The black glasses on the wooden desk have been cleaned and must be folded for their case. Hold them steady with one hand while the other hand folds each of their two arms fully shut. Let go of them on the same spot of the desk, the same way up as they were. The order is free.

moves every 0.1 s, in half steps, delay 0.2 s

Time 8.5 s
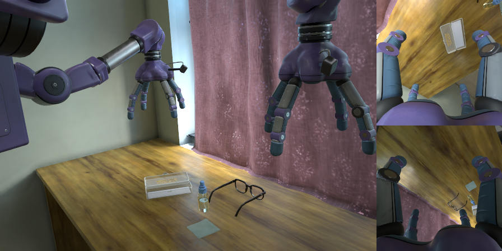C514 R560545407500600500442500581195t500390679i609500679m500609679r391500679 L469553545500600500558500419196t500610679i610500679m500390679r390500679

hold
Lt500491504i495500502m500505502r505500502
Lt500455512i483498507m500517507r517499507
Lt500417508i445496512m499555512r555498512
Lt500391488i433495509m499567509r567497509
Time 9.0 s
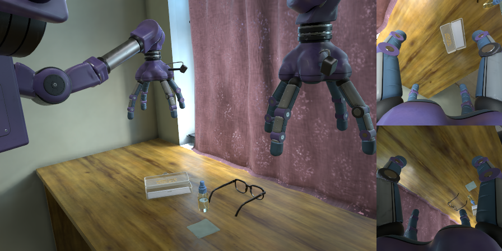C514 R560545407500600500442500581195t500390679i609500679m500609679r391500679 L469553545500600500558500419196t500608680i609500679m500391679r391500679

Lt500407472i436497502m499564503r564497503
Lt500445474i463498498m500535499r537498498
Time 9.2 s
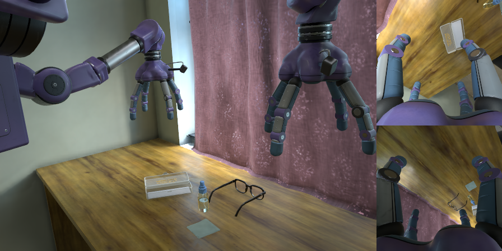C514 R560545407500600500442500581195t500390679i609500679m500609679r391500679 L469553545500600500558500419140t500568691i592498686m500408686r408499686

Lt500479486i494499500m500507500r507499500
Lt500494495i500500499m500501499r500500499
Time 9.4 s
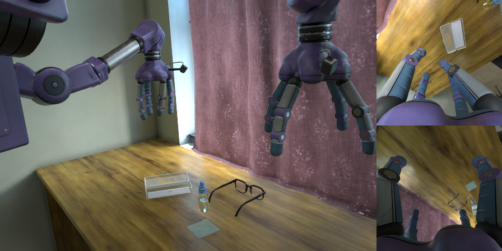C514 R560545407500600500442500581195t500390679i609500679m500609679r391500679 L469553545500600500558500419025t500497678i547495691m499453691r453497691

Lt500505503i495502491m500505490r504501491
Lt500509506i487504469m501513468r509503469
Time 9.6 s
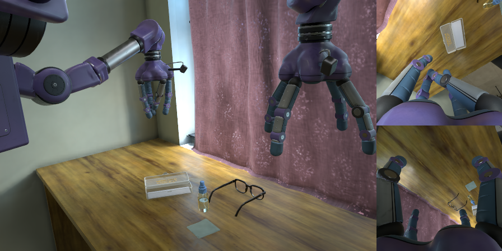C514 R560545407500600500442500581195t500390679i609500679m500609679r391500679 L469553545500600500558500419000t500477664i534495689m499465690r467496690

Lt500522514i498505450m501502450r502503450
Li507503456m501497455r494502456
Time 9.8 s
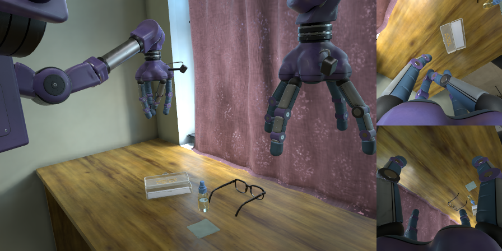C514 R560545407500600500442500581195t500390679i609500679m500609679r391500679 L469553545500600500558500419000t500476664i533495687m499467688r467497688

Lt500520514i513502473m501504464r489501472
Lt500509505m500495490r495501489
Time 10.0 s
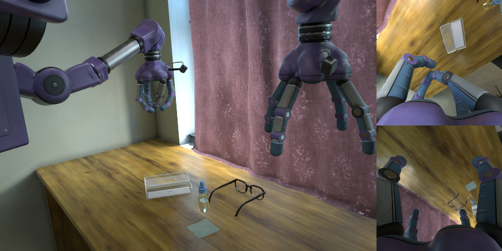C514 R560545407500600500442500581195t500390679i609500679m500609679r391500679 L469553545500600500558500419000t500477663i521498661m499466670r477499661

Lt500504502i504500496m500495496r496501496
Lt500502501m500496497
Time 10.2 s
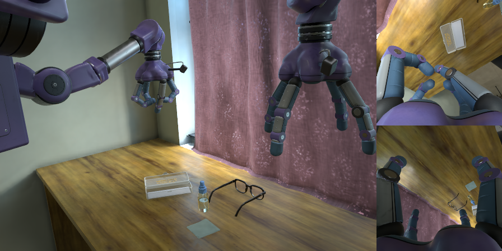C514 R560545407500600500442500581195t500390679i609500679m500609679r391500679 L469553545500600500558500419007t500497677i530500636m500470637r470499636

Rt500498499i503500499m500503499r497500499 Lr498500499
Rt500490494i510500495m500510495r490500495
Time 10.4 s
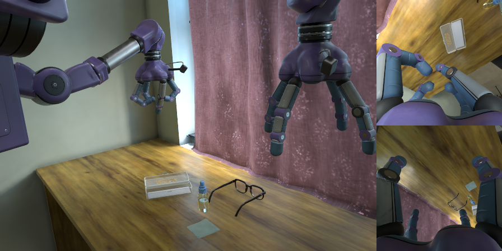C514 R560545407500600500442500581195t500390679i609500679m500609679r391500679 L469553545500600500558500419013t500500678i534500633m500467635r468500633

Rt500479487i520500489m500520489r480500489
Rt500477483i524500485m500524485r476500485
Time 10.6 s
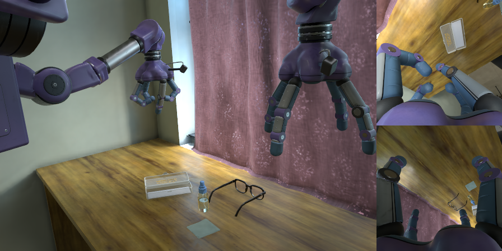C514 R560545407500600500442500581195t500390679i610500679m500610679r390500679 L469553545500600500558500419015t500500679i534500632m500466633r466500632

Rt500482486i520500487m500520487r480500487
hold
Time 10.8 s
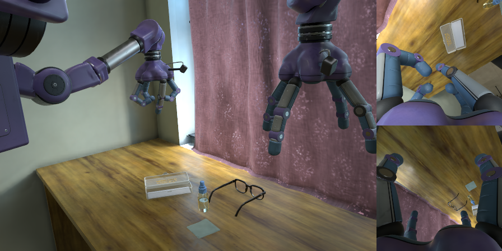C514 R560545407500600500442500581195t500380673i618500675m500618675r382500675 L469553545500600500558500419015t500500678i534500632m500465632r466500632

Rt500497497
hold
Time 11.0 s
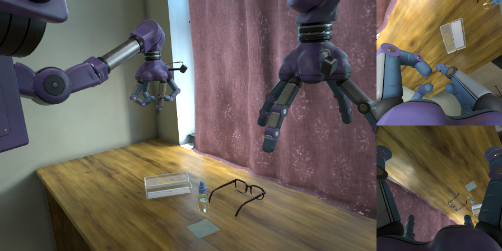C514 R560545407500600500442500581195t500366662i633500666m500633666r367500666 L469553545500600500558500419015t500500678i534500632m500465632r466500632

Rt500504503i499500500m500499500r501500500
R500512506506502500500t500515512i487500507m500487507r513500507
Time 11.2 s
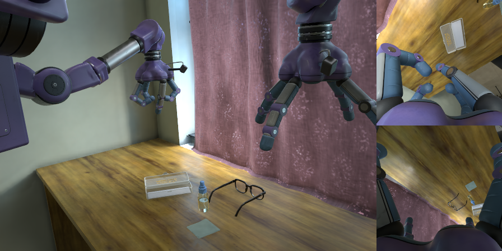C514 R560545407500600500442500581195t500363659i638500662m500638662r362500662 L469553545500600500558500419015t500500678i534500632m500465632r466500632

R498532517513504498500t500513511
R498552531521504498500t500512509i488500507m500488507r512500507
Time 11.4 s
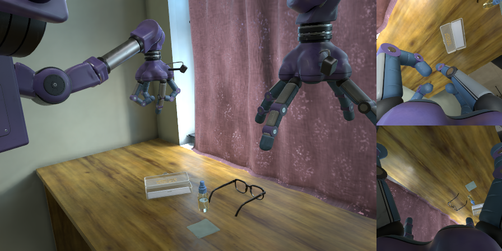C514 R560545407500600500442500581195t500365661i637500663m500637663r363500663 L469553545500600500558500419015t500500678i534500632m500465632r466500632

R499564542525504496500t500503502i492500505m500492505r508500505
R499570548528504496500t500502501
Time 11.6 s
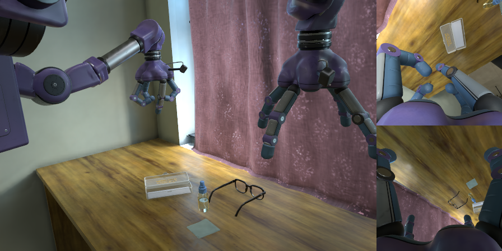C514 R560550410501600506443495582195t500376670i627500668m500627668r373500668 L469553545500600500558500419015t500500678i534500632m500465632r466500632

R498570552531504496500t500499498i497500501m500497501r503500501
R498570555531504496500t500507502i488500505m500488505r512500505
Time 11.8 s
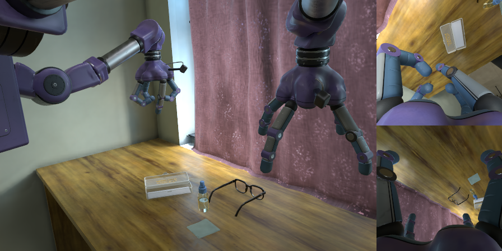C514 R559557415502599516444488582195t500378671i623500671m500623671r377500671 L469553545500600500558500419015t500500678i534500632m500465632r466500632

R496564554530506495500t500500499i498500501m500498501r502500501
R493558551527508495500t500506503i489500505m500489505r511500505
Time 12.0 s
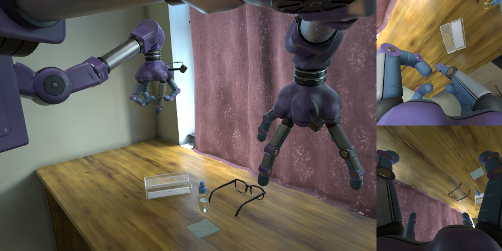C514 R559564421503596527445479581195t500378671i620500672m500620672r380500672 L469553545500600500558500419015t500500678i534500632m500465632r466500632

R492552550525508496500t500511505i480500507m500480507r520500507
R492546550523510496500t500515506i475500507m500475507r525500507
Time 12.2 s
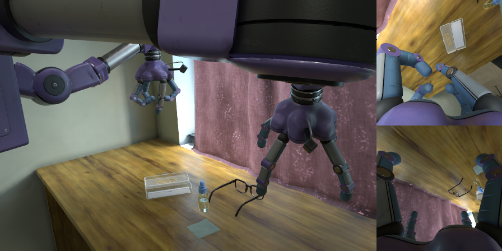C514 R559571426505593536446472580195t500381672i616500674m500616674r384500674 L469553545500600500558500419015t500500678i534500632m500465632r466500632

R490538548517514497500t500498501i508500498m500508498r492500498
R488528551513518498500t500488496i521500493m500521493r479500493
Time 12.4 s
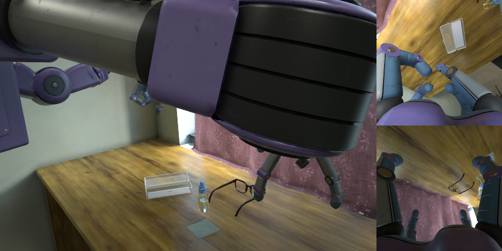C514 R558576432507590544448465578195t500388675i604500678m500604678r396500678 L469553545500600500558500419015t500500678i534500632m500465632r466500632

R486518556510518498500
R486510558508520500500i510500495m500510495r490500495
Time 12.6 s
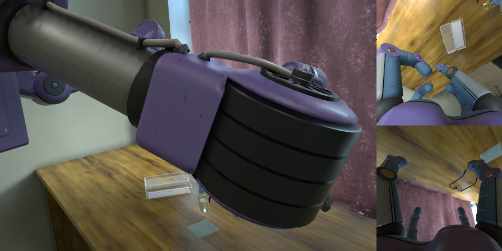C514 R557580437510587548453461579195t500389676i604500679m500604679r396500679 L469553545500600500558500419015t500500678i534500632m500465632r466500632

R485502563506520500500
R485496568503520500500t500499500
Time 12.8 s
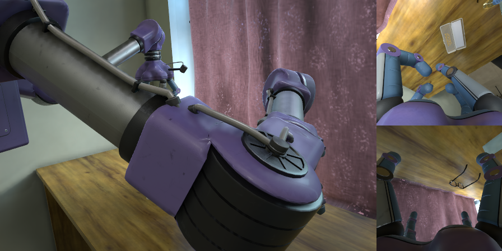C514 R555581443513585550458459581195t500380673i619500674m500619674r381500674 L469553545500600500558500419015t500500678i534500632m500465632r466500632

R484494573500520500500
R484494576499522499500t500501500
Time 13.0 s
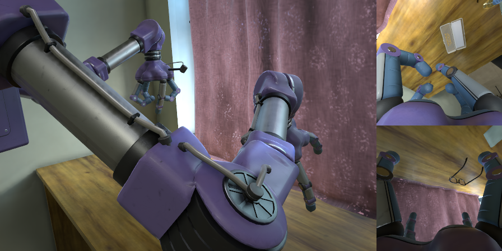C514 R554581450516584551464457583195t500379672i620500672m500620672r380500672 L469553545500600500558500419015t500500678i534500632m500465632r466500632

R484496576497522497500t500501500
R483500577497520497500
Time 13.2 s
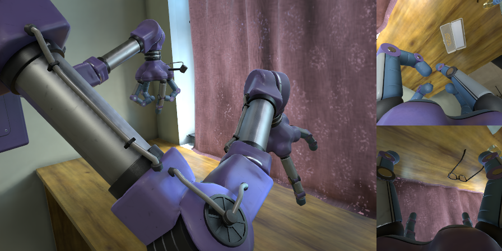C514 R552580458520585550471457585195t500378672i620500672m500620672r380500672 L469553545500600500558500419015t500500678i534500632m500465632r466500632

R479506579497520497500
R476514581496522499500
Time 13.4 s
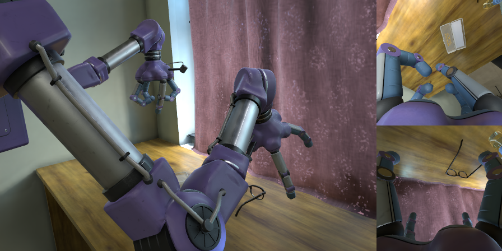C514 R551580466524585547477458588195t500379672i620500672m500620672r380500672 L469553545500600500558500419015t500500678i534500632m500465632r466500632

R472518586493524499500
R468520590490526499500
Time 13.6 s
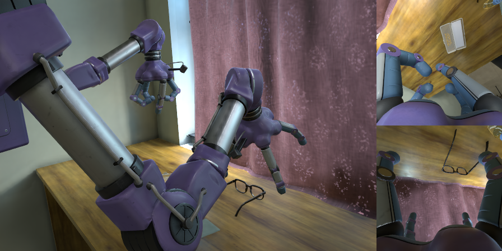C514 R549581474528585544484459590195t500379672i620500672m500620672r380500672 L469553545500600500558500419015t500500678i534500632m500465632r466500632

R463520589490526499500
R464512573490520499500
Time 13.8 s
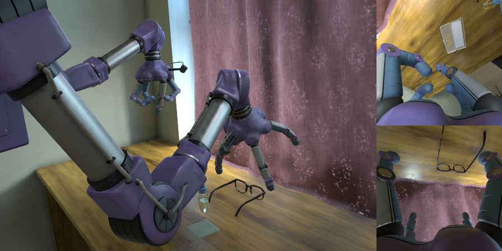C514 R546583483531587539492461592195t500379672i620500672m500620672r380500672 L469553545500600500558500419015t500500678i534500632m500465632r466500632

R471506552493514499500
R484502526497506497500
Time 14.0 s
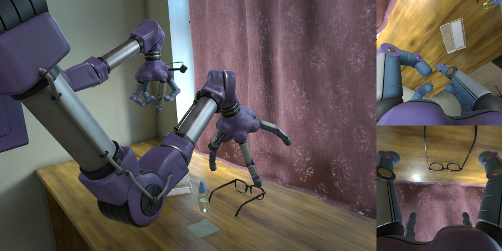C514 R542585492534588533500465594195t500379672i620500672m500620672r380500672 L469553545500600500558500419015t500500678i534500632m500465632r466500632

hold
hold
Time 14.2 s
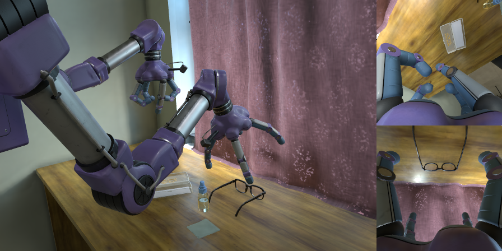C514 R539585497536589529504467594195t500379672i620500672m500620672r380500672 L469553545500600500558500419015t500500678i534500632m500465632r466500632

hold
hold
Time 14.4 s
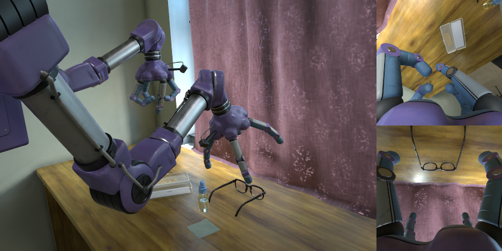C514 R539585497537588529504467594195t500379672i620500672m500620672r380500672 L469553545500600500558500419015t500500678i534500632m500465632r466500632

R513514509505500494500
R525526518509500487500
R533538526514500483500
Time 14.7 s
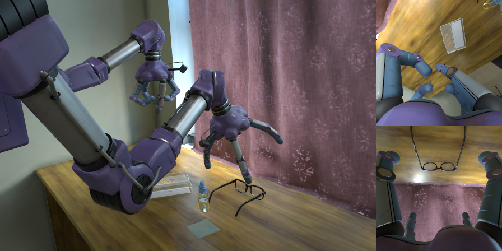C514 R539585497537588530504467594195t500379672i620500672m500620672r380500672 L469553545500600500558500419015t500500678i534500632m500465632r466500632

R535542530518500478500
R533540526516500480500
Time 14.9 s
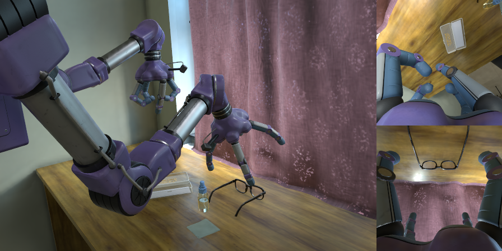C514 R542588499540586532502464593195t500379672i620500672m500620672r380500672 L469553545500600500558500419015t500500678i534500632m500465632r466500632

R526532519512500484500
R515516511508500491500
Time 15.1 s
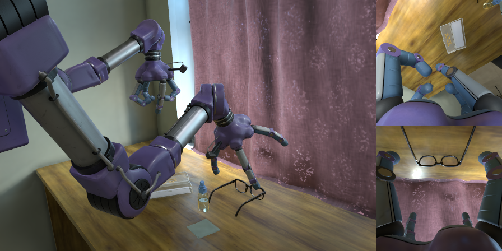C514 R546592503546581537500458591195t500379672i620500672m500620672r380500672 L469553545500600500558500419015t500500678i534500632m500465632r466500632

R504506504504498496500
hold
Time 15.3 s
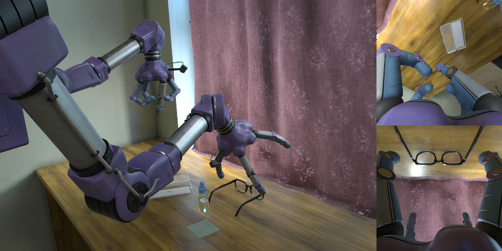C514 R549595505551576541497454589195t500379672i620500672m500620672r380500672 L469553545500600500558500419015t500500678i534500632m500465632r466500632

hold
R507510504
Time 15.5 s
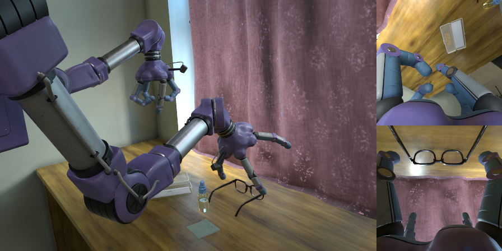C514 R549596506552575542496453588195t500379672i620500672m500620672r380500672 L469553545500600500558500419015t500500678i534500632m500465632r466500632

R514518508
R517520511
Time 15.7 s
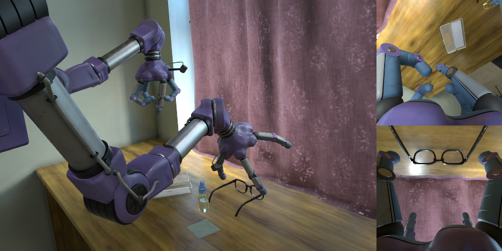C514 R549596506552574542496453588195t500379672i620500672m500620672r380500672 L469553545500600500558500419015t500500678i534500632m500465632r466500632

R515518511
R512516511
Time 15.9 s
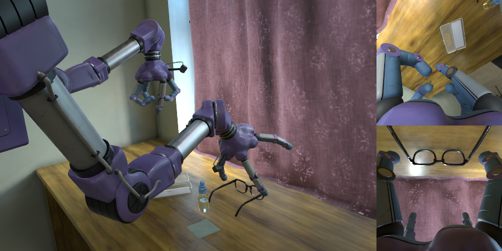C514 R551598506552574542496453588195t500379672i620500672m500620672r380500672 L469553545500600500558500419015t500500678i534500632m500465632r466500632

R509514508
R504508504
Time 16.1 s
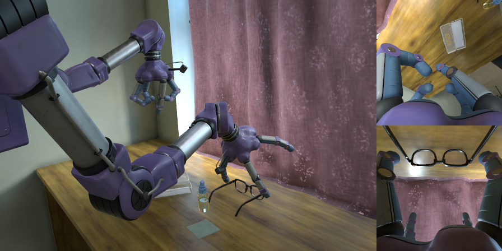C514 R552600508552574542496453588195t500379672i620500672m500620672r380500672 L469553545500600500558500419015t500500678i534500632m500465632r466500632

hold
hold
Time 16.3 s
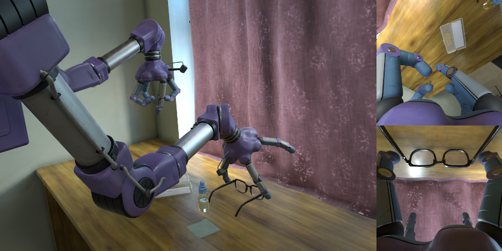C514 R554601509552574542496453588195t500379672i620500672m500620672r380500672 L469553545500600500558500419015t500500678i534500632m500465632r466500632

Rt500506504i495500504m500495504r505500504
Rt500512507i489500507m500489507r511500507
Rt500511506i488500506m500488506r512500506
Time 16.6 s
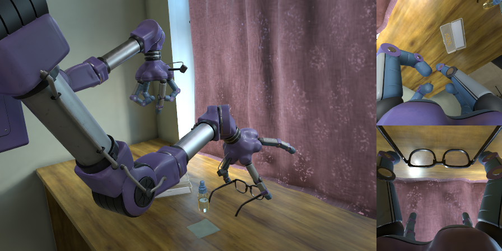C514 R554602509552574542496453588195t500379672i620500672m500620672r380500672 L469553545500600500558500419015t500500678i534500632m500465632r466500632

Rt500509503i487500504m500487504r513500504
Rt500506500i488500501m500488501r512500501
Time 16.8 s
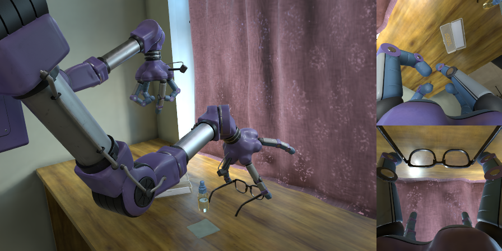C514 R554602509552574542496453588195t500385676i617500675m500617675r383500675 L469553545500600500558500419015t500500678i534500632m500465632r466500632

Rt500493496i503499499m500487500r513500500
Rt500492497m500489500r511500500
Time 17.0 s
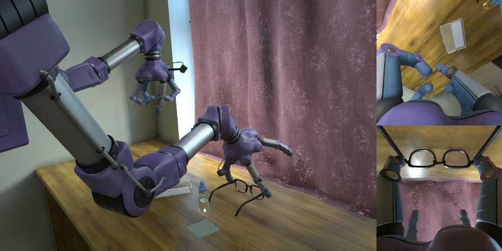C514 R554602509552574542496453588195t500391679i609501678m500608679r392500679 L469553545500600500558500419015t500500678i534500632m500465632r466500632

Ri505498500m500488500r512500500
Rm500488500r512500500
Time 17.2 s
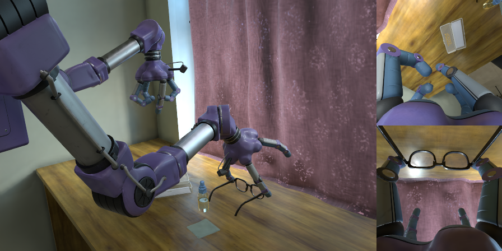C514 R554602509552574542496453588190t500390677i607502678m500600679r400500679 L469553545500600500558500419015t500500678i534500632m500465632r466500632

Ri502500499m500488500r512500500
Rt500510504i498500501m500499500r501500500
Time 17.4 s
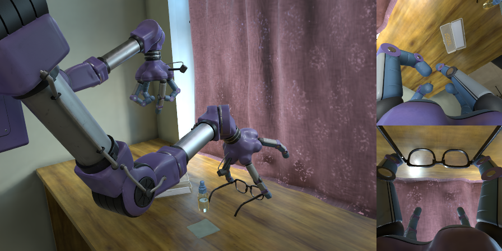C514 R554602509552574542496453588190t500384675i612500677m500593679r407500679 L469553545500600500558500419015t500500678i534500632m500465632r466500632

Rt500517505i491500504m500496501r504500501
Rt500519503i490500502m500496500r504500500
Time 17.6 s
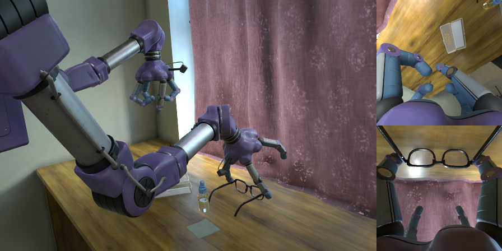C514 R554602509552574542496453588182t500384675i612500677m500586679r414500679 L469553545500600500558500419015t500500678i534500632m500465632r466500632

Rt500510501i501500500m500496500r504500500
Rt500499500m500497500r503500500
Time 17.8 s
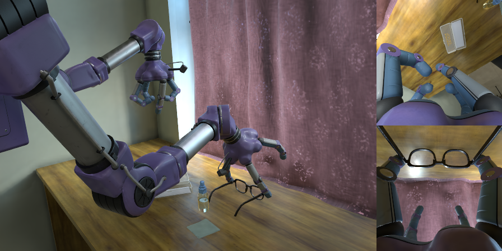C514 R554602509552574542496453588174t500392678i611500678m500585679r415500679 L469553545500600500558500419015t500500678i534500632m500465632r466500632

Rt500503501i491496504m500498500r502500500
Rt500507501i482497506m500493500r507500500
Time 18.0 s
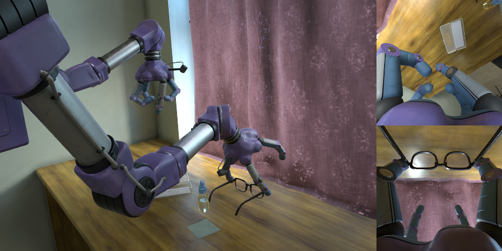C514 R554602509552574542496453588163t500398679i611504677m500581679r419500679 L469553545500600500558500419015t500500678i534500632m500465632r466500632

Rt500513502i482498505m500489500r511500500
hold
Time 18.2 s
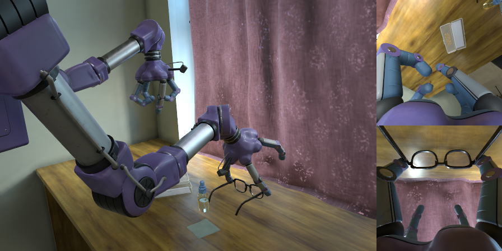C514 R554602509552574542496453588165t500396679i612502678m500581679r419500679 L469553545500600500558500419015t500500678i534500632m500465632r466500632

Ri487493504
Ri488490504
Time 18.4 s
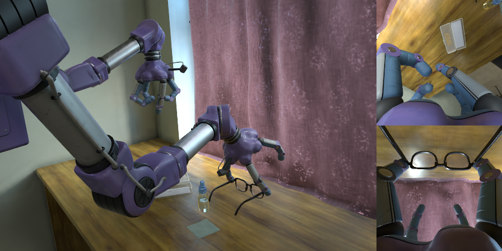C514 R554602509552574542496453588158t500398679i608505679m500576679r424500679 L469553545500600500558500419015t500500678i534500632m500465632r466500632

Ri488489504
Ri486493504
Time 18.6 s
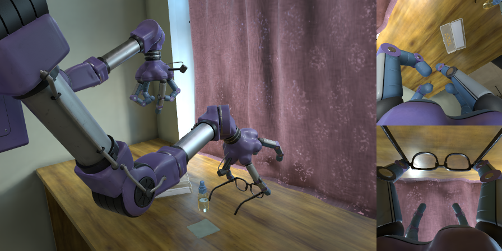C514 R554602509552574542496453588152t500399679i607507679m500571679r429500679 L469553545500600500558500419015t500500678i534500632m500465632r466500632

R500496500
R500478500 L500502503497498494500
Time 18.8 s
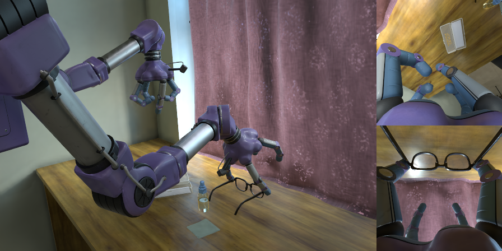C514 R554602509552574542496453588151t500400679i608506679m500570679r430500679 L469553545500600500558500419015t500500678i534500632m500465632r466500632

R500454500 L502504504494494489500
R499430501501500501500 L499506507489492482500
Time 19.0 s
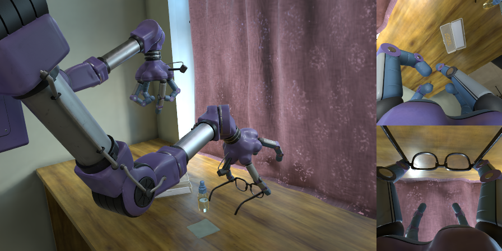C514 R554601509552574542496453588151t500400679i607507679m500570679r430500679 L469553545500600500558500419015t500500678i534500632m500465632r466500632

R499414501504502504500 L500506508485490478500
R499402501509506511500 L500502508482488472500
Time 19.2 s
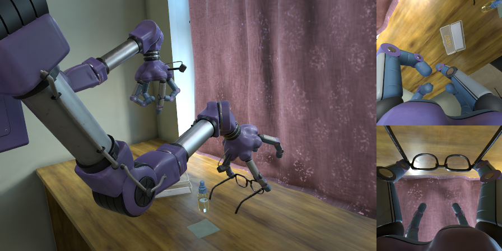C514 R554597509552574542496453588151t500400679i607508679m500570679r430500679 L469554545504600498560496420015t500500678i534500632m500465632r466500632

R497400500513508515500 L502496510482486469500
R489398503518510519500 L499490510482486469500
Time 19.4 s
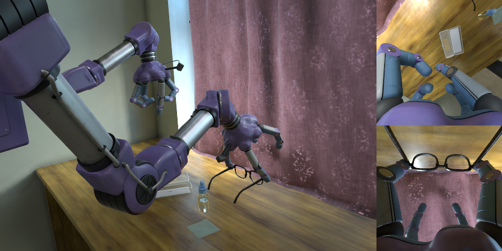C514 R553588509551574543497451587151t500400679i607508679m500570679r430500679 L469554546512599493562487422015t500500678i534500632m500465632r466500632

R479404508521512522500 L497486509481486471500
R472414515522512523500 L497480506481488471500
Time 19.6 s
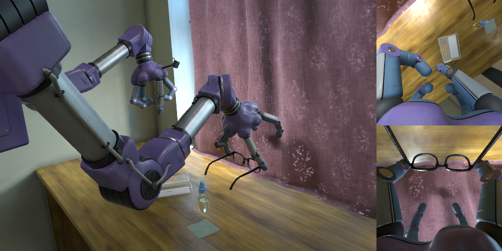C514 R553577509549575546502447585151t500400679i607508679m500570679r430500679 L470554547523597488564475427015t500500678i534500632m500465632r466500632

R467426518522512523500 L496476504481488471500
R462438520522514523500i487491504 L495470506482488469500
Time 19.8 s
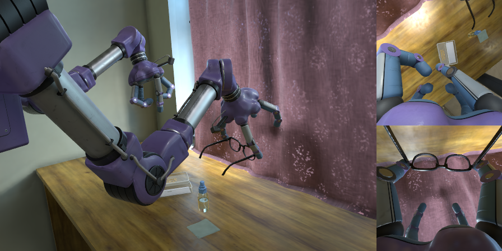C514 R551567510545575549510441580151t500400679i607508679m500570679r430500679 L470552547534592483564464432015t500500678i534500632m500465632r466500632

R461444521523514525500 L492466503479490470500
R461454521523512525500 L492460500479490470500
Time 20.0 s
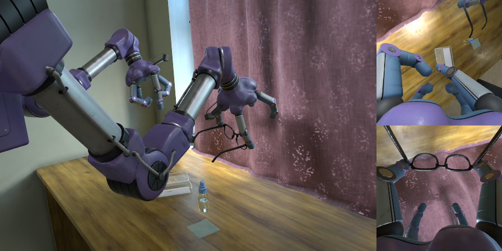C514 R547559512541574553519436574151t500400679i607508679m500570679r430500679 L470549548545587479563453438015t500500678i534500632m500465632r466500632

R461460521522512523500 L490456499479490470500
R461464518523512522500 L486454498479492470500
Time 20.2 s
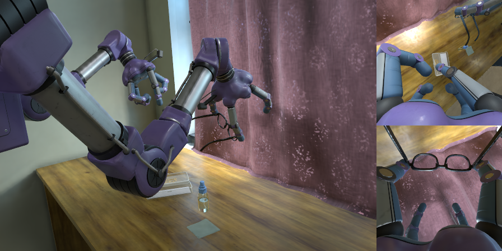C514 R542552514537573558529432567151t500400679i607508679m500570679r430500679 L470546548555580475559442444015t500500678i534500632m500465632r466500632

R461468518523512522500 L483450495478492471500
R462472517522512523500 L484446491475494471500
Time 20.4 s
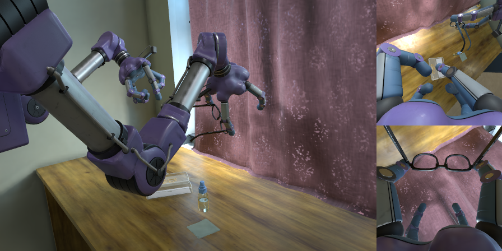C514 R538548516534571562538429560151t500400679i607508679m500570679r430500679 L469540548564571472554432451015t500500678i534500632m500465632r466500632

R462474517523512525500 L483442489475494471500
R464476515525512523500i487490504 L481440488475494471500
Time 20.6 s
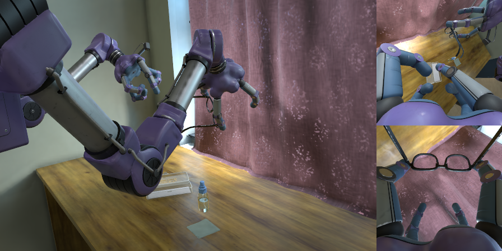C514 R534544518531568567546428552151t500400679i607508679m500570679r430500679 L468535547572562469548423458015t500500678i534500632m500465632r466500632

R467478515523512522500 L480438484476496472500
R471478514522512520500 L482438484475496471500
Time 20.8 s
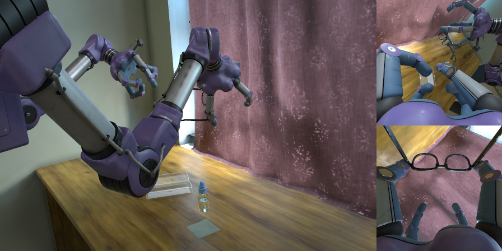C514 R530541520528565571555429543151t500400679i607508679m500570679r430500679 L466528546579551465540415467015t500500678i534500632m500465632r466500632

R473484511518510519500 L487438485474496473500
R479488508515508514500 L494440489472494474500
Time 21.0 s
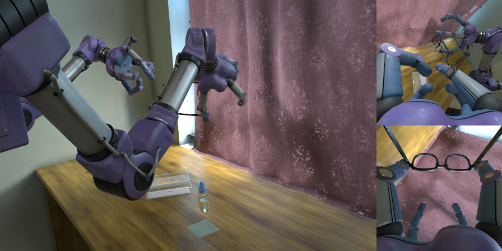C514 R526538522527560575563430534151t500399679i607508679m500570679r430500679 L464521544584539463532409475015t500500678i534500632m500465632r466500632

R486490506510504510500 L505446491475492477500
R492496503506502505500 L533470485482494484500
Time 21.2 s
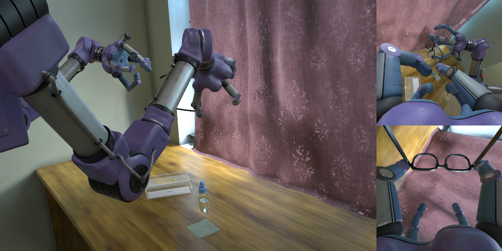C514 R523536523525557578569433526151t500399679i607508679m500570679r430500679 L463514542588527462523404484015t500500678i534500632m500465632r466500632

L560496474
L563510474
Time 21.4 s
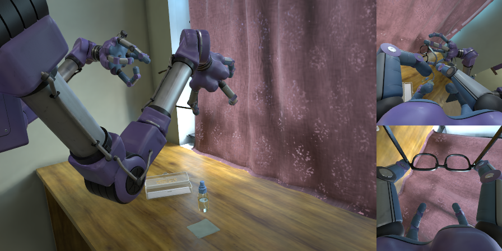C514 R521535524525555580572435522151t500400679i607507679m500570679r430500679 L463507541591516462515401494015t500500678i534500632m500465632r466500632

L546510480
L522506488
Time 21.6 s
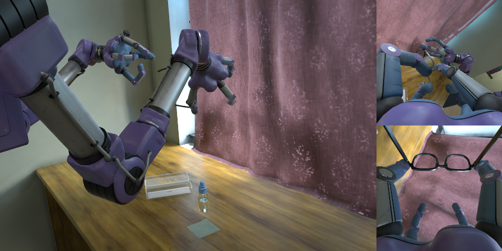C514 R521535524525554580573435521151t500399679i607507679m500570679r430500679 L469506539592512463512401497015t500500678i534500632m500465632r466500632

L507502496
hold
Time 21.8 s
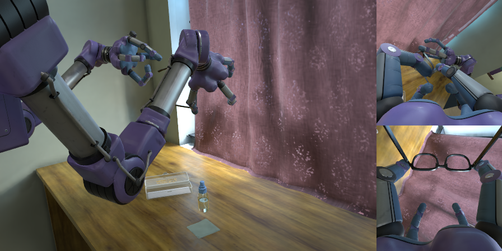C514 R521535524525554580573435521151t500399679i607507679m500570679r430500679 L474507537592512462512401497015t500500678i534500632m500465632r466500632

hold
Ri487489504 L518508501501502499500
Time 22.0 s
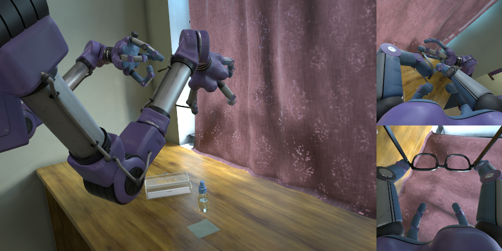C514 R521535524525554580573435521151t500399679i607507679m500570679r430500679 L475507536592512463512401497015t500500678i534500632m500465632r466500632

L537516502501504499500
L547518503503504497500
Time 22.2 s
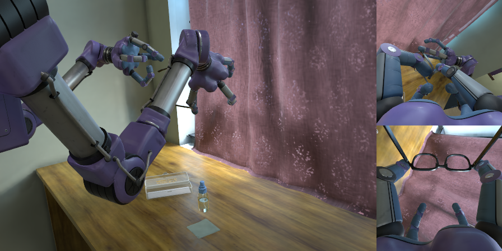C514 R521535524525554580573435521151t500399679i607507679m500570679r430500679 L476507536592512463512401497015t500500678i534500632m500465632r466500632

L542516501
L534522496501500499500
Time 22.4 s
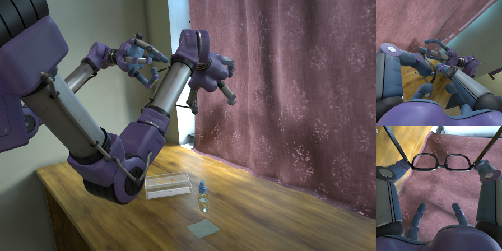C514 R521535524525554580573435521151t500399679i607507679m500570679r430500679 L480509536591511461511401497015t500500678i534500632m500465632r466500632

L525528491
L511534483500500500500
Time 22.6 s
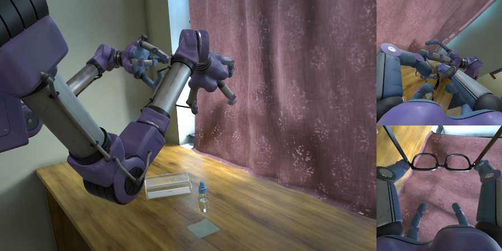C514 R521535524525554580573435521151t500399679i607507679m500570679r430500679 L485511536591511460510401496015t500500678i534500632m500465632r466500632

L499538477
L501542476
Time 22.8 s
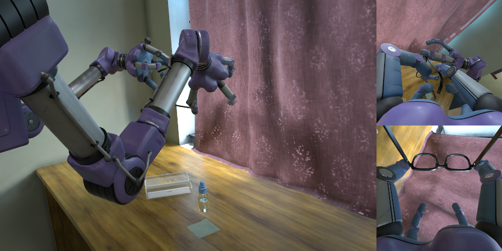C514 R521535524525554580573435521151t500399679i607507679m500570679r430500679 L487515535591510460509401495015t500500678i534500632m500465632r466500632

L506542479
L514544483
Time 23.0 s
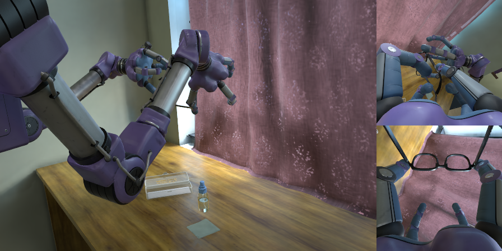C514 R521535524525554580573435521151t500399679i607507679m500570679r430500679 L487519532591510460509401496015t500500678i534500632m500465632r466500632

L519542485
L525540491
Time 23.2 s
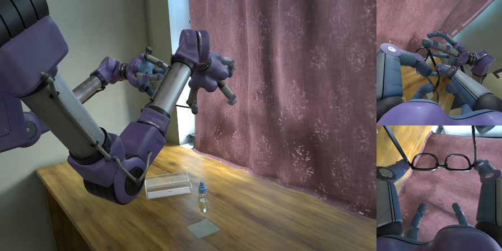C514 R521535524525554580573435521151t500399679i607507679m500570679r430500679 L488523530591510460509401495015t500500678i534500632m500465632r466500632

L530536495
L531530499
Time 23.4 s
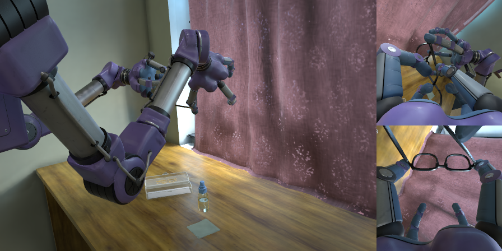C514 R521535524525554580573435521151t500400679i607507679m500570679r430500679 L490528529591510460509401496015t500500678i534500632m500465632r466500632

L528522502
L524516503
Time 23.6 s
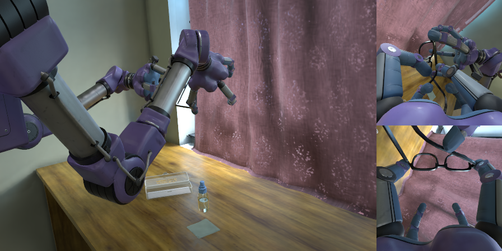C514 R521535524525554580573435521151t500400679i607507679m500570679r430500679 L493532528591510460509401496015t500500678i534500632m500465632r466500632

L514510502
L486500498501498499500
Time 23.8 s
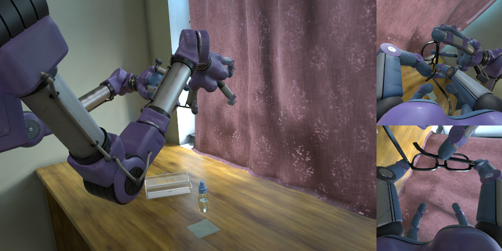C514 R521535524525554580573435521151t500400679i607507679m500570679r430500679 L496534529591510460509401496015t500500678i534500632m500465632r466500632

L456494489503498494500
L434492477505498486500
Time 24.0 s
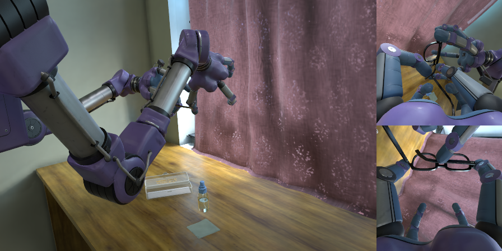C514 R521535524525554580573435521151t500400679i607507679m500570679r430500679 L497535529591510460509401496015t500500678i534500632m500465632r466500632

L427494467506496479500
L428500460510496471500
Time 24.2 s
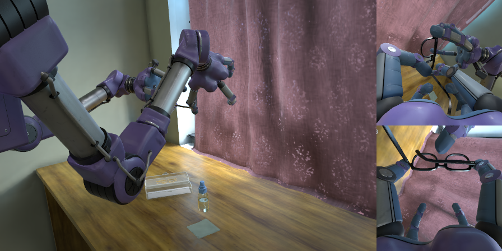C514 R521535524525554580573435522151t500400679i607507679m500570679r430500679 L491534527592508461506400494015t500500678i534500632m500465632r466500632

L435506458513496466500
L443512458514496464500
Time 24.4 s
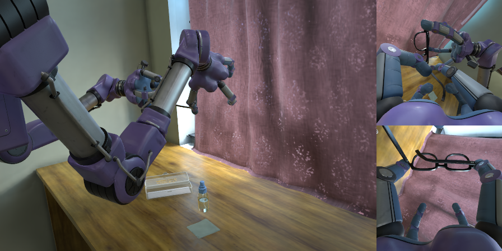C514 R521535524525554580573435522151t500400679i607507679m500570679r430500679 L484533524593502463498400491015t500500678i534500632m500465632r466500632

L446518458514496464500
L453524459514496464500
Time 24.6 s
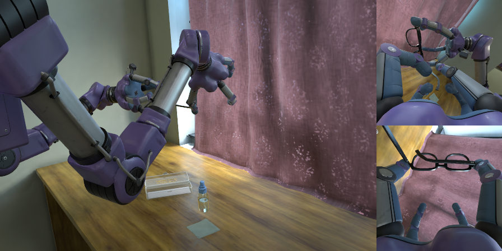C514 R521535524525554580573435522151t500400679i607507679m500570679r430500679 L477533519593492465486402485015t500500678i534500632m500465632r466500632

L465528464516496466500
L485534472516496466500
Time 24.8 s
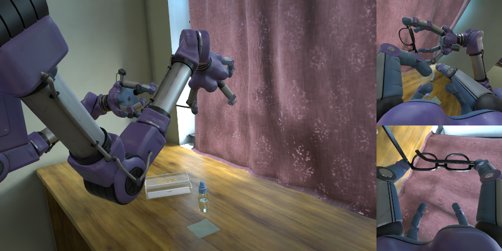C514 R521535524525554580573435522151t500400679i607507679m500570679r430500679 L471535515592482466474406479015t500500678i534500632m500465632r466500632

L502540480517496467500
L518546487517494467500
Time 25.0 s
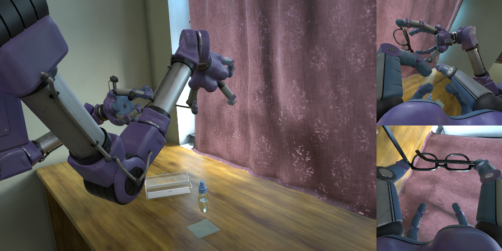C514 R521535524525554580573435521151t500400679i607506679m500570679r430500679 L468539510590471467461413471015t500500678i534500632m500465632r466500632

L530546495517494470500
L545540504513496477500
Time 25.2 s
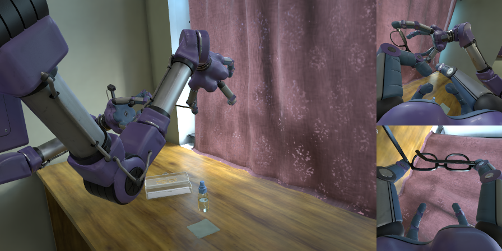C514 R521535524525554580573435521151t500399679i608507679m500570679r430500679 L469542509587464466454418466015t500500678i534500632m500465632r466500632

L557528515509498487500
L554510521507500493500
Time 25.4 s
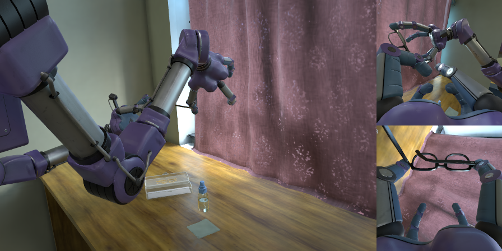C514 R521535524525554580573435521151t500399679i608507679m500570679r430500679 L472547509584457466446426460015t500500678i534500632m500465632r466500632

L542496525503500497500
L525480526
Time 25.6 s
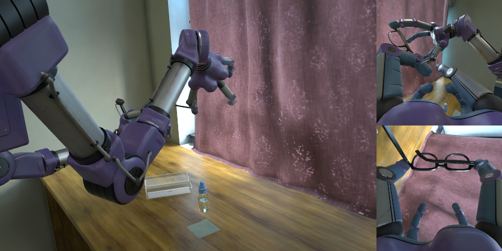C514 R521535524525554580573435521151t500399679i608507679m500570679r430500679 L479549511582454465442430458015t500500678i534500632m500465632r466500632

L512466525
L508460527501498501500
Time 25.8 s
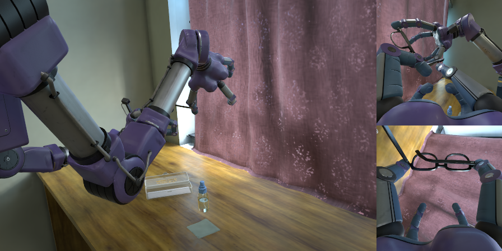C514 R521535524525554580573435521151t500399679i608507679m500570679r430500679 L483548513581453464441431458015t500500678i534500632m500465632r466500632

L511462529
L518466531
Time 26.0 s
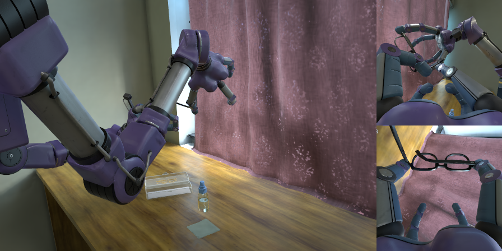C514 R521535524525554580573435521151t500400679i608507679m500570679r430500679 L483544516581453464442431458015t500500678i534500632m500465632r466500632

L524470530
L531476529
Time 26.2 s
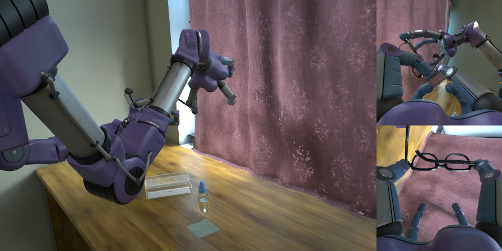C514 R521535524525554580573435521151t500400679i607506679m500570679r430500679 L485540519581454465442431457015t500500678i534500632m500465632r466500632

L534482529
L535488524
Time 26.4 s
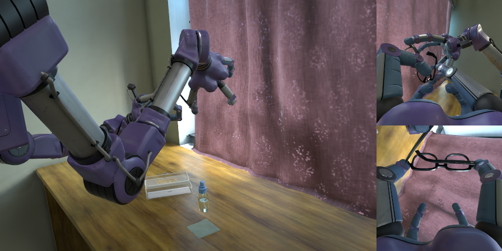C514 R521535524525554580573435521151t500399679i608507679m500570679r430500679 L489537523581454464442431457015t500500678i534500632m500465632r466500632

L532492522
L525498515
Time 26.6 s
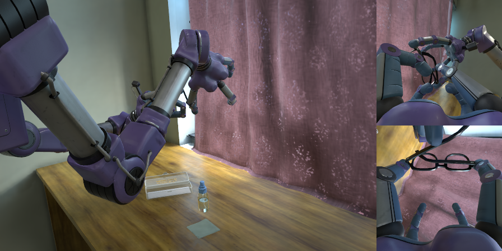C514 R521535524525554580573435521151t500400679i608507679m500570679r430500679 L491535526581454464442431457015t500500678i534500632m500465632r466500632

L519500509
hold
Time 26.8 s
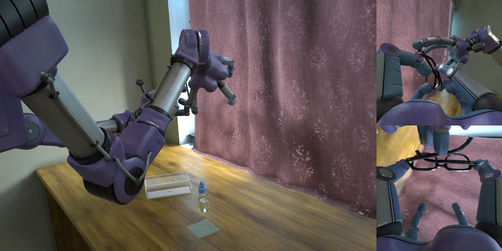C514 R521535524525554580573435521151t500400679i607506679m500570679r430500679 L495535528581453464442431457015t500500678i534500632m500465632r466500632

hold
hold
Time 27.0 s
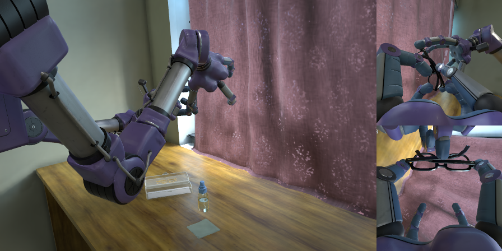C514 R521535524525554580573435521151t500400679i607507679m500570679r430500679 L496535528581454464442431457015t500500678i534500632m500465632r466500632

hold
L483496498499498501500
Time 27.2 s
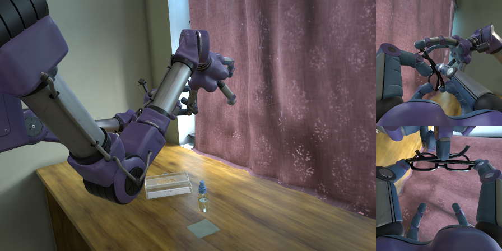C514 R521535524525554580573435521151t500400679i607506679m500570679r430500679 L496535528581454465442431457015t500500678i534500632m500465632r466500632

Ri486494504 L462492494
R506502497496496496500 L442492492501498501500
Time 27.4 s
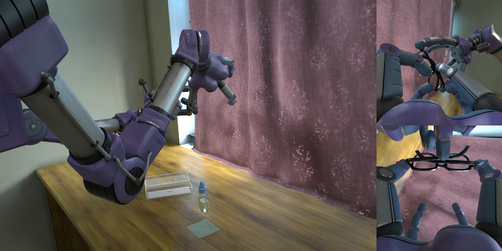C514 R521535524525554580573435521151t500400679i607506679m500570679r430500679 L496535528581454465442431457015t500500678i534500632m500465632r466500632

R514508494490494490500 L433492495
R521514492484492485500 L425494501501498499500
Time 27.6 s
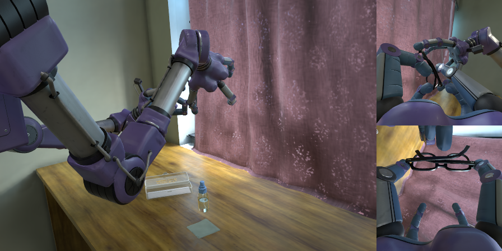C514 R521535524525554580573435522151t500400679i607507679m500570679r430500679 L491534528582454466443430456015t500500678i534500632m500465632r466500632

R527518489480490481500i487491504 L424496508
R531522488479488478500 L427502514
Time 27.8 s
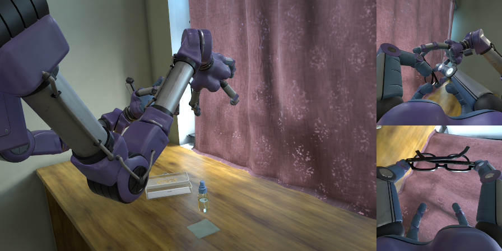C514 R523536523525557578569433527151t500400679i607508679m500570679r430500679 L484533527583455466444430455015t500500678i534500632m500465632r466500632

R532524486478488477500 L433502514
R532526486475488477500i487492504 L445502512
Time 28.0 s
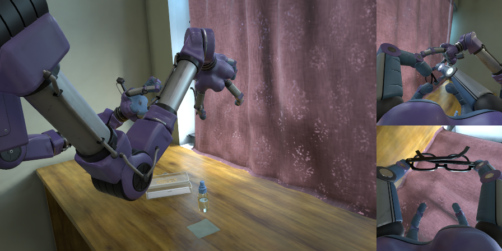C514 R526539522526561575562430535151t500400679i607508679m500570679r430500679 L475533528583455467444430455015t500500678i534500632m500465632r466500632

R535526486475488477500 L461502507
R536530485475488477500 L480500503
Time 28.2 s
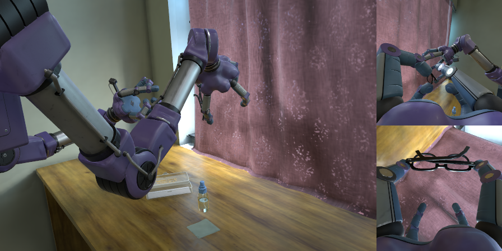C514 R529542520528565571554428544151t500400679i607508679m500570679r430500679 L468533530583455467444430455015t500500678i534500632m500465632r466500632

R535532483477488478500 L493500502
R536536482477488478500
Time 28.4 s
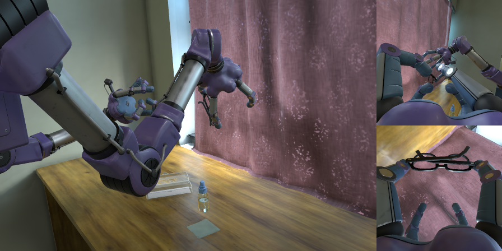C514 R533545519531568566545428553151t500400679i607508679m500570679r430500679 L465533530583455467444430455015t500500678i534500632m500465632r466500632

R538540480477488475500
R538546480477488475500
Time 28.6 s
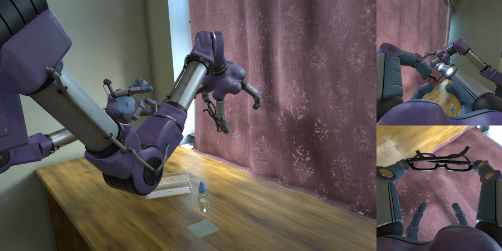C514 R537548517533571562537430561151t500400679i607508679m500570679r430500679 L464533531583455466444431455015t500500678i534500632m500465632r466500632

R538554480477488478500
R538564480477488478500
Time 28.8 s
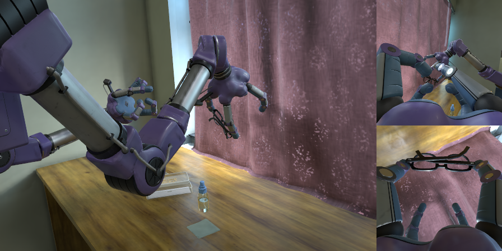C514 R542553515537573557527433569151t500400679i607508679m500570679r430500679 L464533531583455466444431455015t500500678i534500632m500465632r466500632

R535572480478488477500
R529584483478488477500
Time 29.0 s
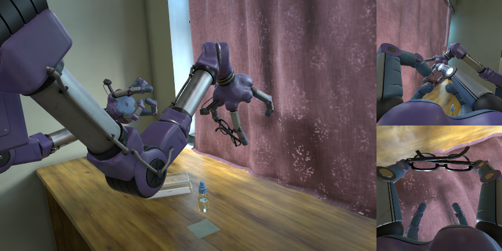C514 R547561512541575551516438577151t500400679i607508679m500570679r430500679 L464533531583455466444431455015t500500678i534500632m500465632r466500632

R525592485479488478500
R517594491481490482500
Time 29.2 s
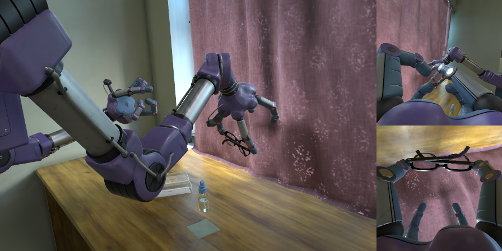C514 R550570510546575547507444583151t500400679i607508679m500570679r430500679 L464533531583455466444431455015t500500678i534500632m500465632r466500632

R511588494485492484500
R506582497491496489500
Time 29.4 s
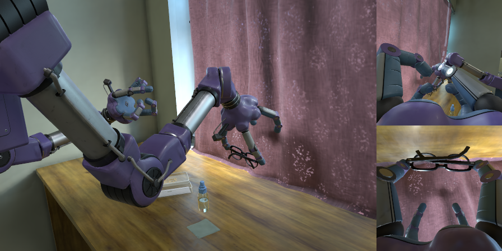C514 R552578509548576545501449586151t500400679i607508679m500570679r430500679 L464533531583455466444431455015t500500678i534500632m500465632r466500632

R503572497494498495500
R501558499
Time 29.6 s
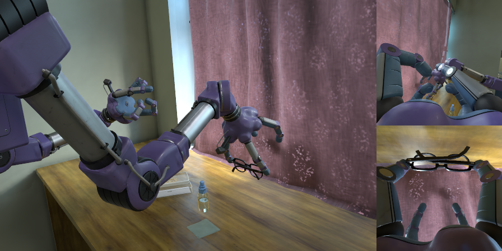C514 R554587508551575542496453588151t500400679i607508679m500570679r430500679 L464533531583455466444431455015t500500678i534500632m500465632r466500632

R500546500
R500534500
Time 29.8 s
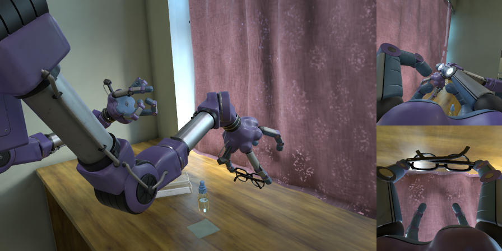C514 R554594508552575541495455589151t500400679i607508679m500570679r430500679 L464533531583455466444431455015t500500678i534500632m500465632r466500632

R500526500
R500520500
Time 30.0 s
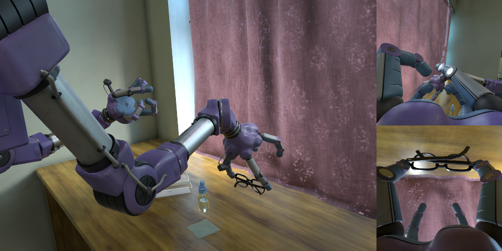C514 R554599508552575541495455589151t500400679i607508679m500570679r430500679 L464533531583455466444431455015t500500678i534500632m500465632r466500632

R500516500
R500508500
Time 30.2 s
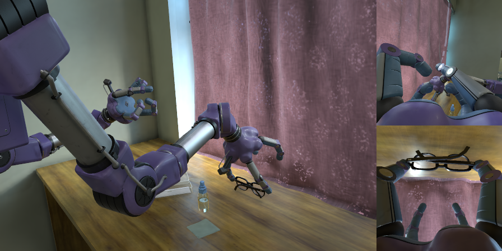C514 R554601508552575541495455589151t500400679i607508679m500570679r430500679 L464533531582455466444431455015t500500678i534500632m500465632r466500632

hold
hold
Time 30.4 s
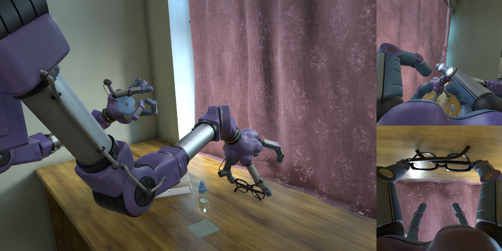C514 R554603508552575541495455589151t500400679i606508679m500570679r430500679 L464533531582455466444431455015t500500678i534500632m500465632r466500632

hold
Rt500505501i494496502
Rt500499500i501500500
Rt500498500i502500500m500502500r498500500
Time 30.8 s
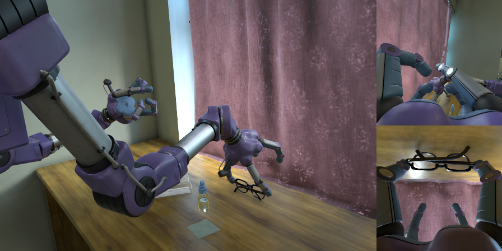C514 R554603508552575541495455589150t500400679i606508679m500570679r430500679 L464533531582455466444431455015t500500678i534500632m500465632r466500632

Rt500496500i504499499m500505500r495500500
Rt500492499i511496495m500517500r483500500
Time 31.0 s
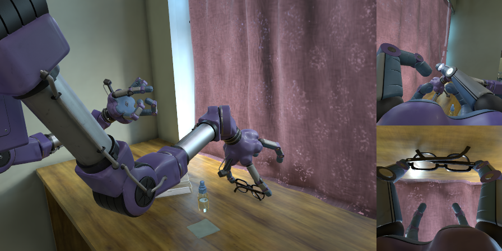C514 R554603508552575541495455589151t500399679i607509679m500570679r430500679 L464533531582455466444431455015t500500678i534500632m500465632r466500632

Rt500488499i525494484m500538500r462500500
Rt500477490i530493481m500545493r455500493
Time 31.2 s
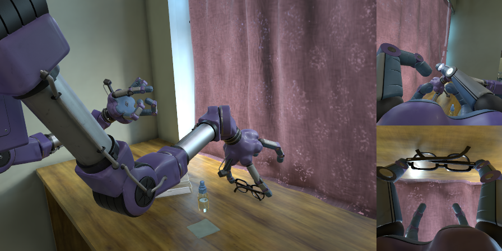C514 R554603508552575541495455589157t500396679i610509679m500573679r427500679 L464533531582455466444431455015t500500678i534500632m500465632r466500632

Rt500487494i521495487
Ri509497495
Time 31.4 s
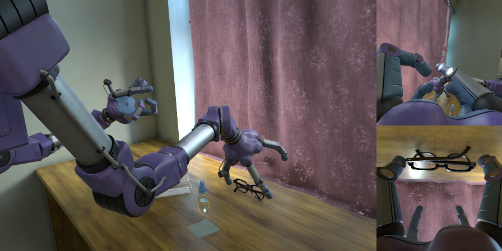C514 R554603508552575541495455589190t500387678i624505671m500597681r403500681 L464533531582455466444431455015t500500678i534500632m500465632r466500632

Ri497499502
Ri492499504
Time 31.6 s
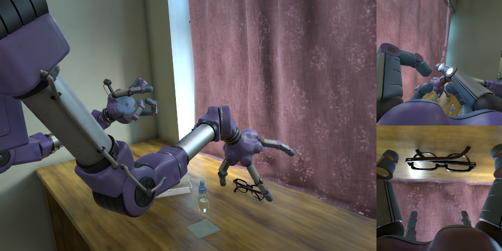C514 R554603508552575541495455589195t500377672i638501662m500617674r383500674 L464533531582455466444431455015t500500678i534500632m500465632r466500632

Rt500502500i489499505
Ri490499506
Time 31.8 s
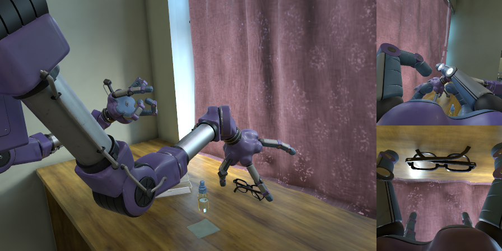C514 R554603508552575541495455589195t500377672i636501663m500620673r380500673 L464533531582455466444431455015t500500678i534500632m500465632r466500632

Ri490500507
R494492497
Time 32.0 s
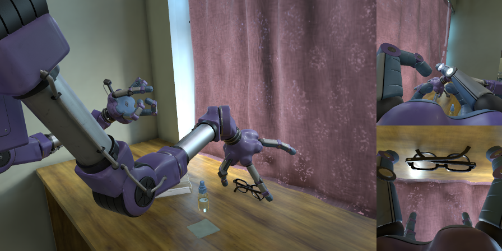C514 R554603508552575541495455589195t500378672i629500666m500620673r380500673 L464533531582455466444431455015t500500678i534500632m500465632r466500632

R485480489
R475466480
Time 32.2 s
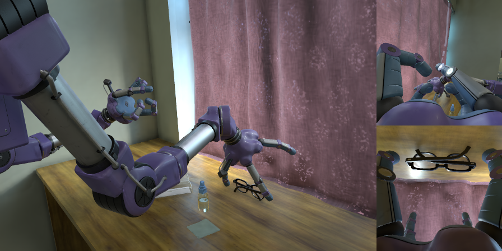C514 R554603508552575541495455589195t500379672i624500670m500620673r380500673 L464533531582455466444431455015t500500678i534500632m500465632r466500632

R468456473
R464446472496500504500
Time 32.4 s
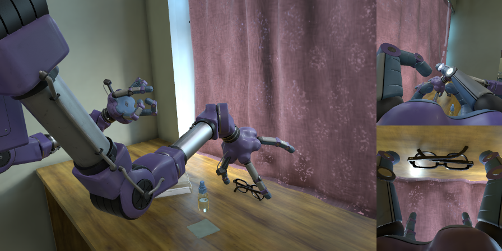C514 R552600506552575541495455589195t500379672i621500672m500620673r380500673 L464533531582455466444431455015t500500678i534500632m500465632r466500632

R462444470492500509500
R464444472488500513500
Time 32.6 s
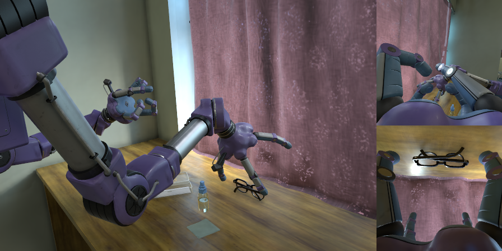C514 R548595503552575541495455589195t500379672i621500672m500620673r380500673 L464533531582455466444431455015t500500678i534500632m500465632r466500632

R468450473486500517500
R475460480486500517500
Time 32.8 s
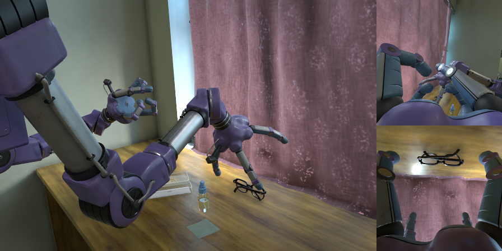C514 R544589500549578539497457590195t500379672i621500672m500620673r380500673 L464533531582455466444431455015t500500678i534500632m500465632r466500632

R483472486488500516500
R490484493490500510500
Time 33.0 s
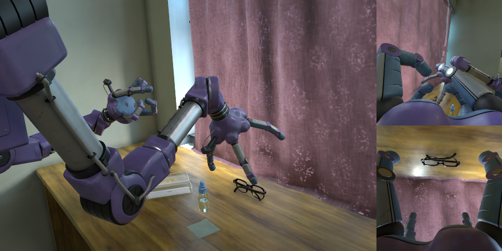C514 R541584497544583535499462592195t500379672i621500672m500620673r380500673 L464533531582455466444431455015t500500678i534500632m500465632r466500632

hold
hold
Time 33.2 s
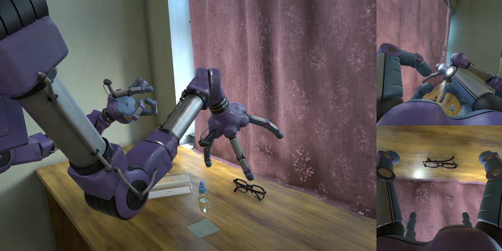C514 R539581496540586532501465594195t500379672i621500672m500620673r380500673 L464533531582455466444431455015t500500678i534500632m500465632r466500632

hold
hold
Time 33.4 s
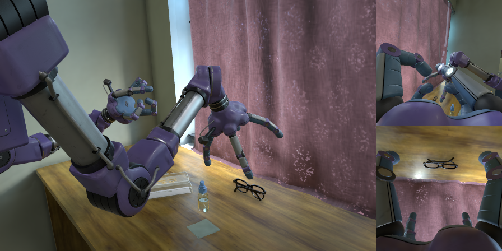C514 R539581495539587531501466594195t500379672i621500672m500620673r380500673 L464533531582455466444431455015t500500678i534500632m500465632r466500632

hold
hold
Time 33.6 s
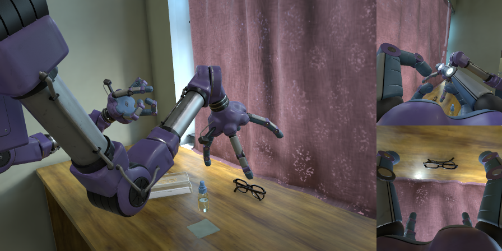C514 R539581495539587530501466594195t500379672i621500672m500620673r380500673 L464533531582455466444431455015t500500678i534500632m500465632r466500632

hold
hold
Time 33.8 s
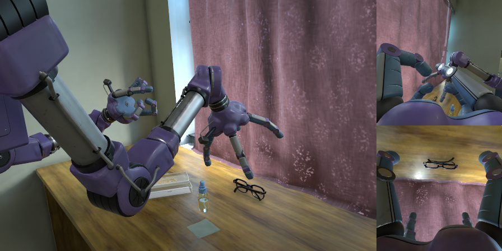C514 R539581495539587530501467594195t500379672i621500672m500620673r380500673 L464533531582455466444431455015t500500678i534500632m500465632r466500632

hold
hold
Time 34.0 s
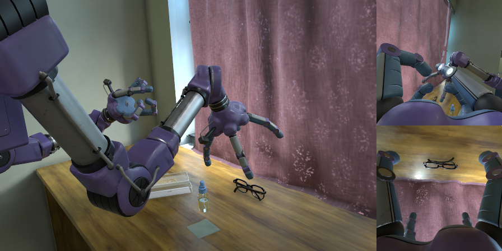C514 R539581495539587530501467594195t500379672i621500672m500620673r380500673 L464533531582455466444431455015t500500678i534500632m500465632r466500632

hold
hold
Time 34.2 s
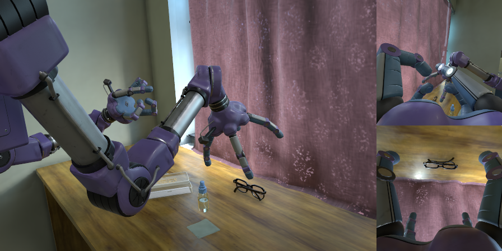C514 R539581495539587530501467594195t500379672i621500672m500620673r380500673 L464533531582455466444431455015t500500678i534500632m500465632r466500632

done
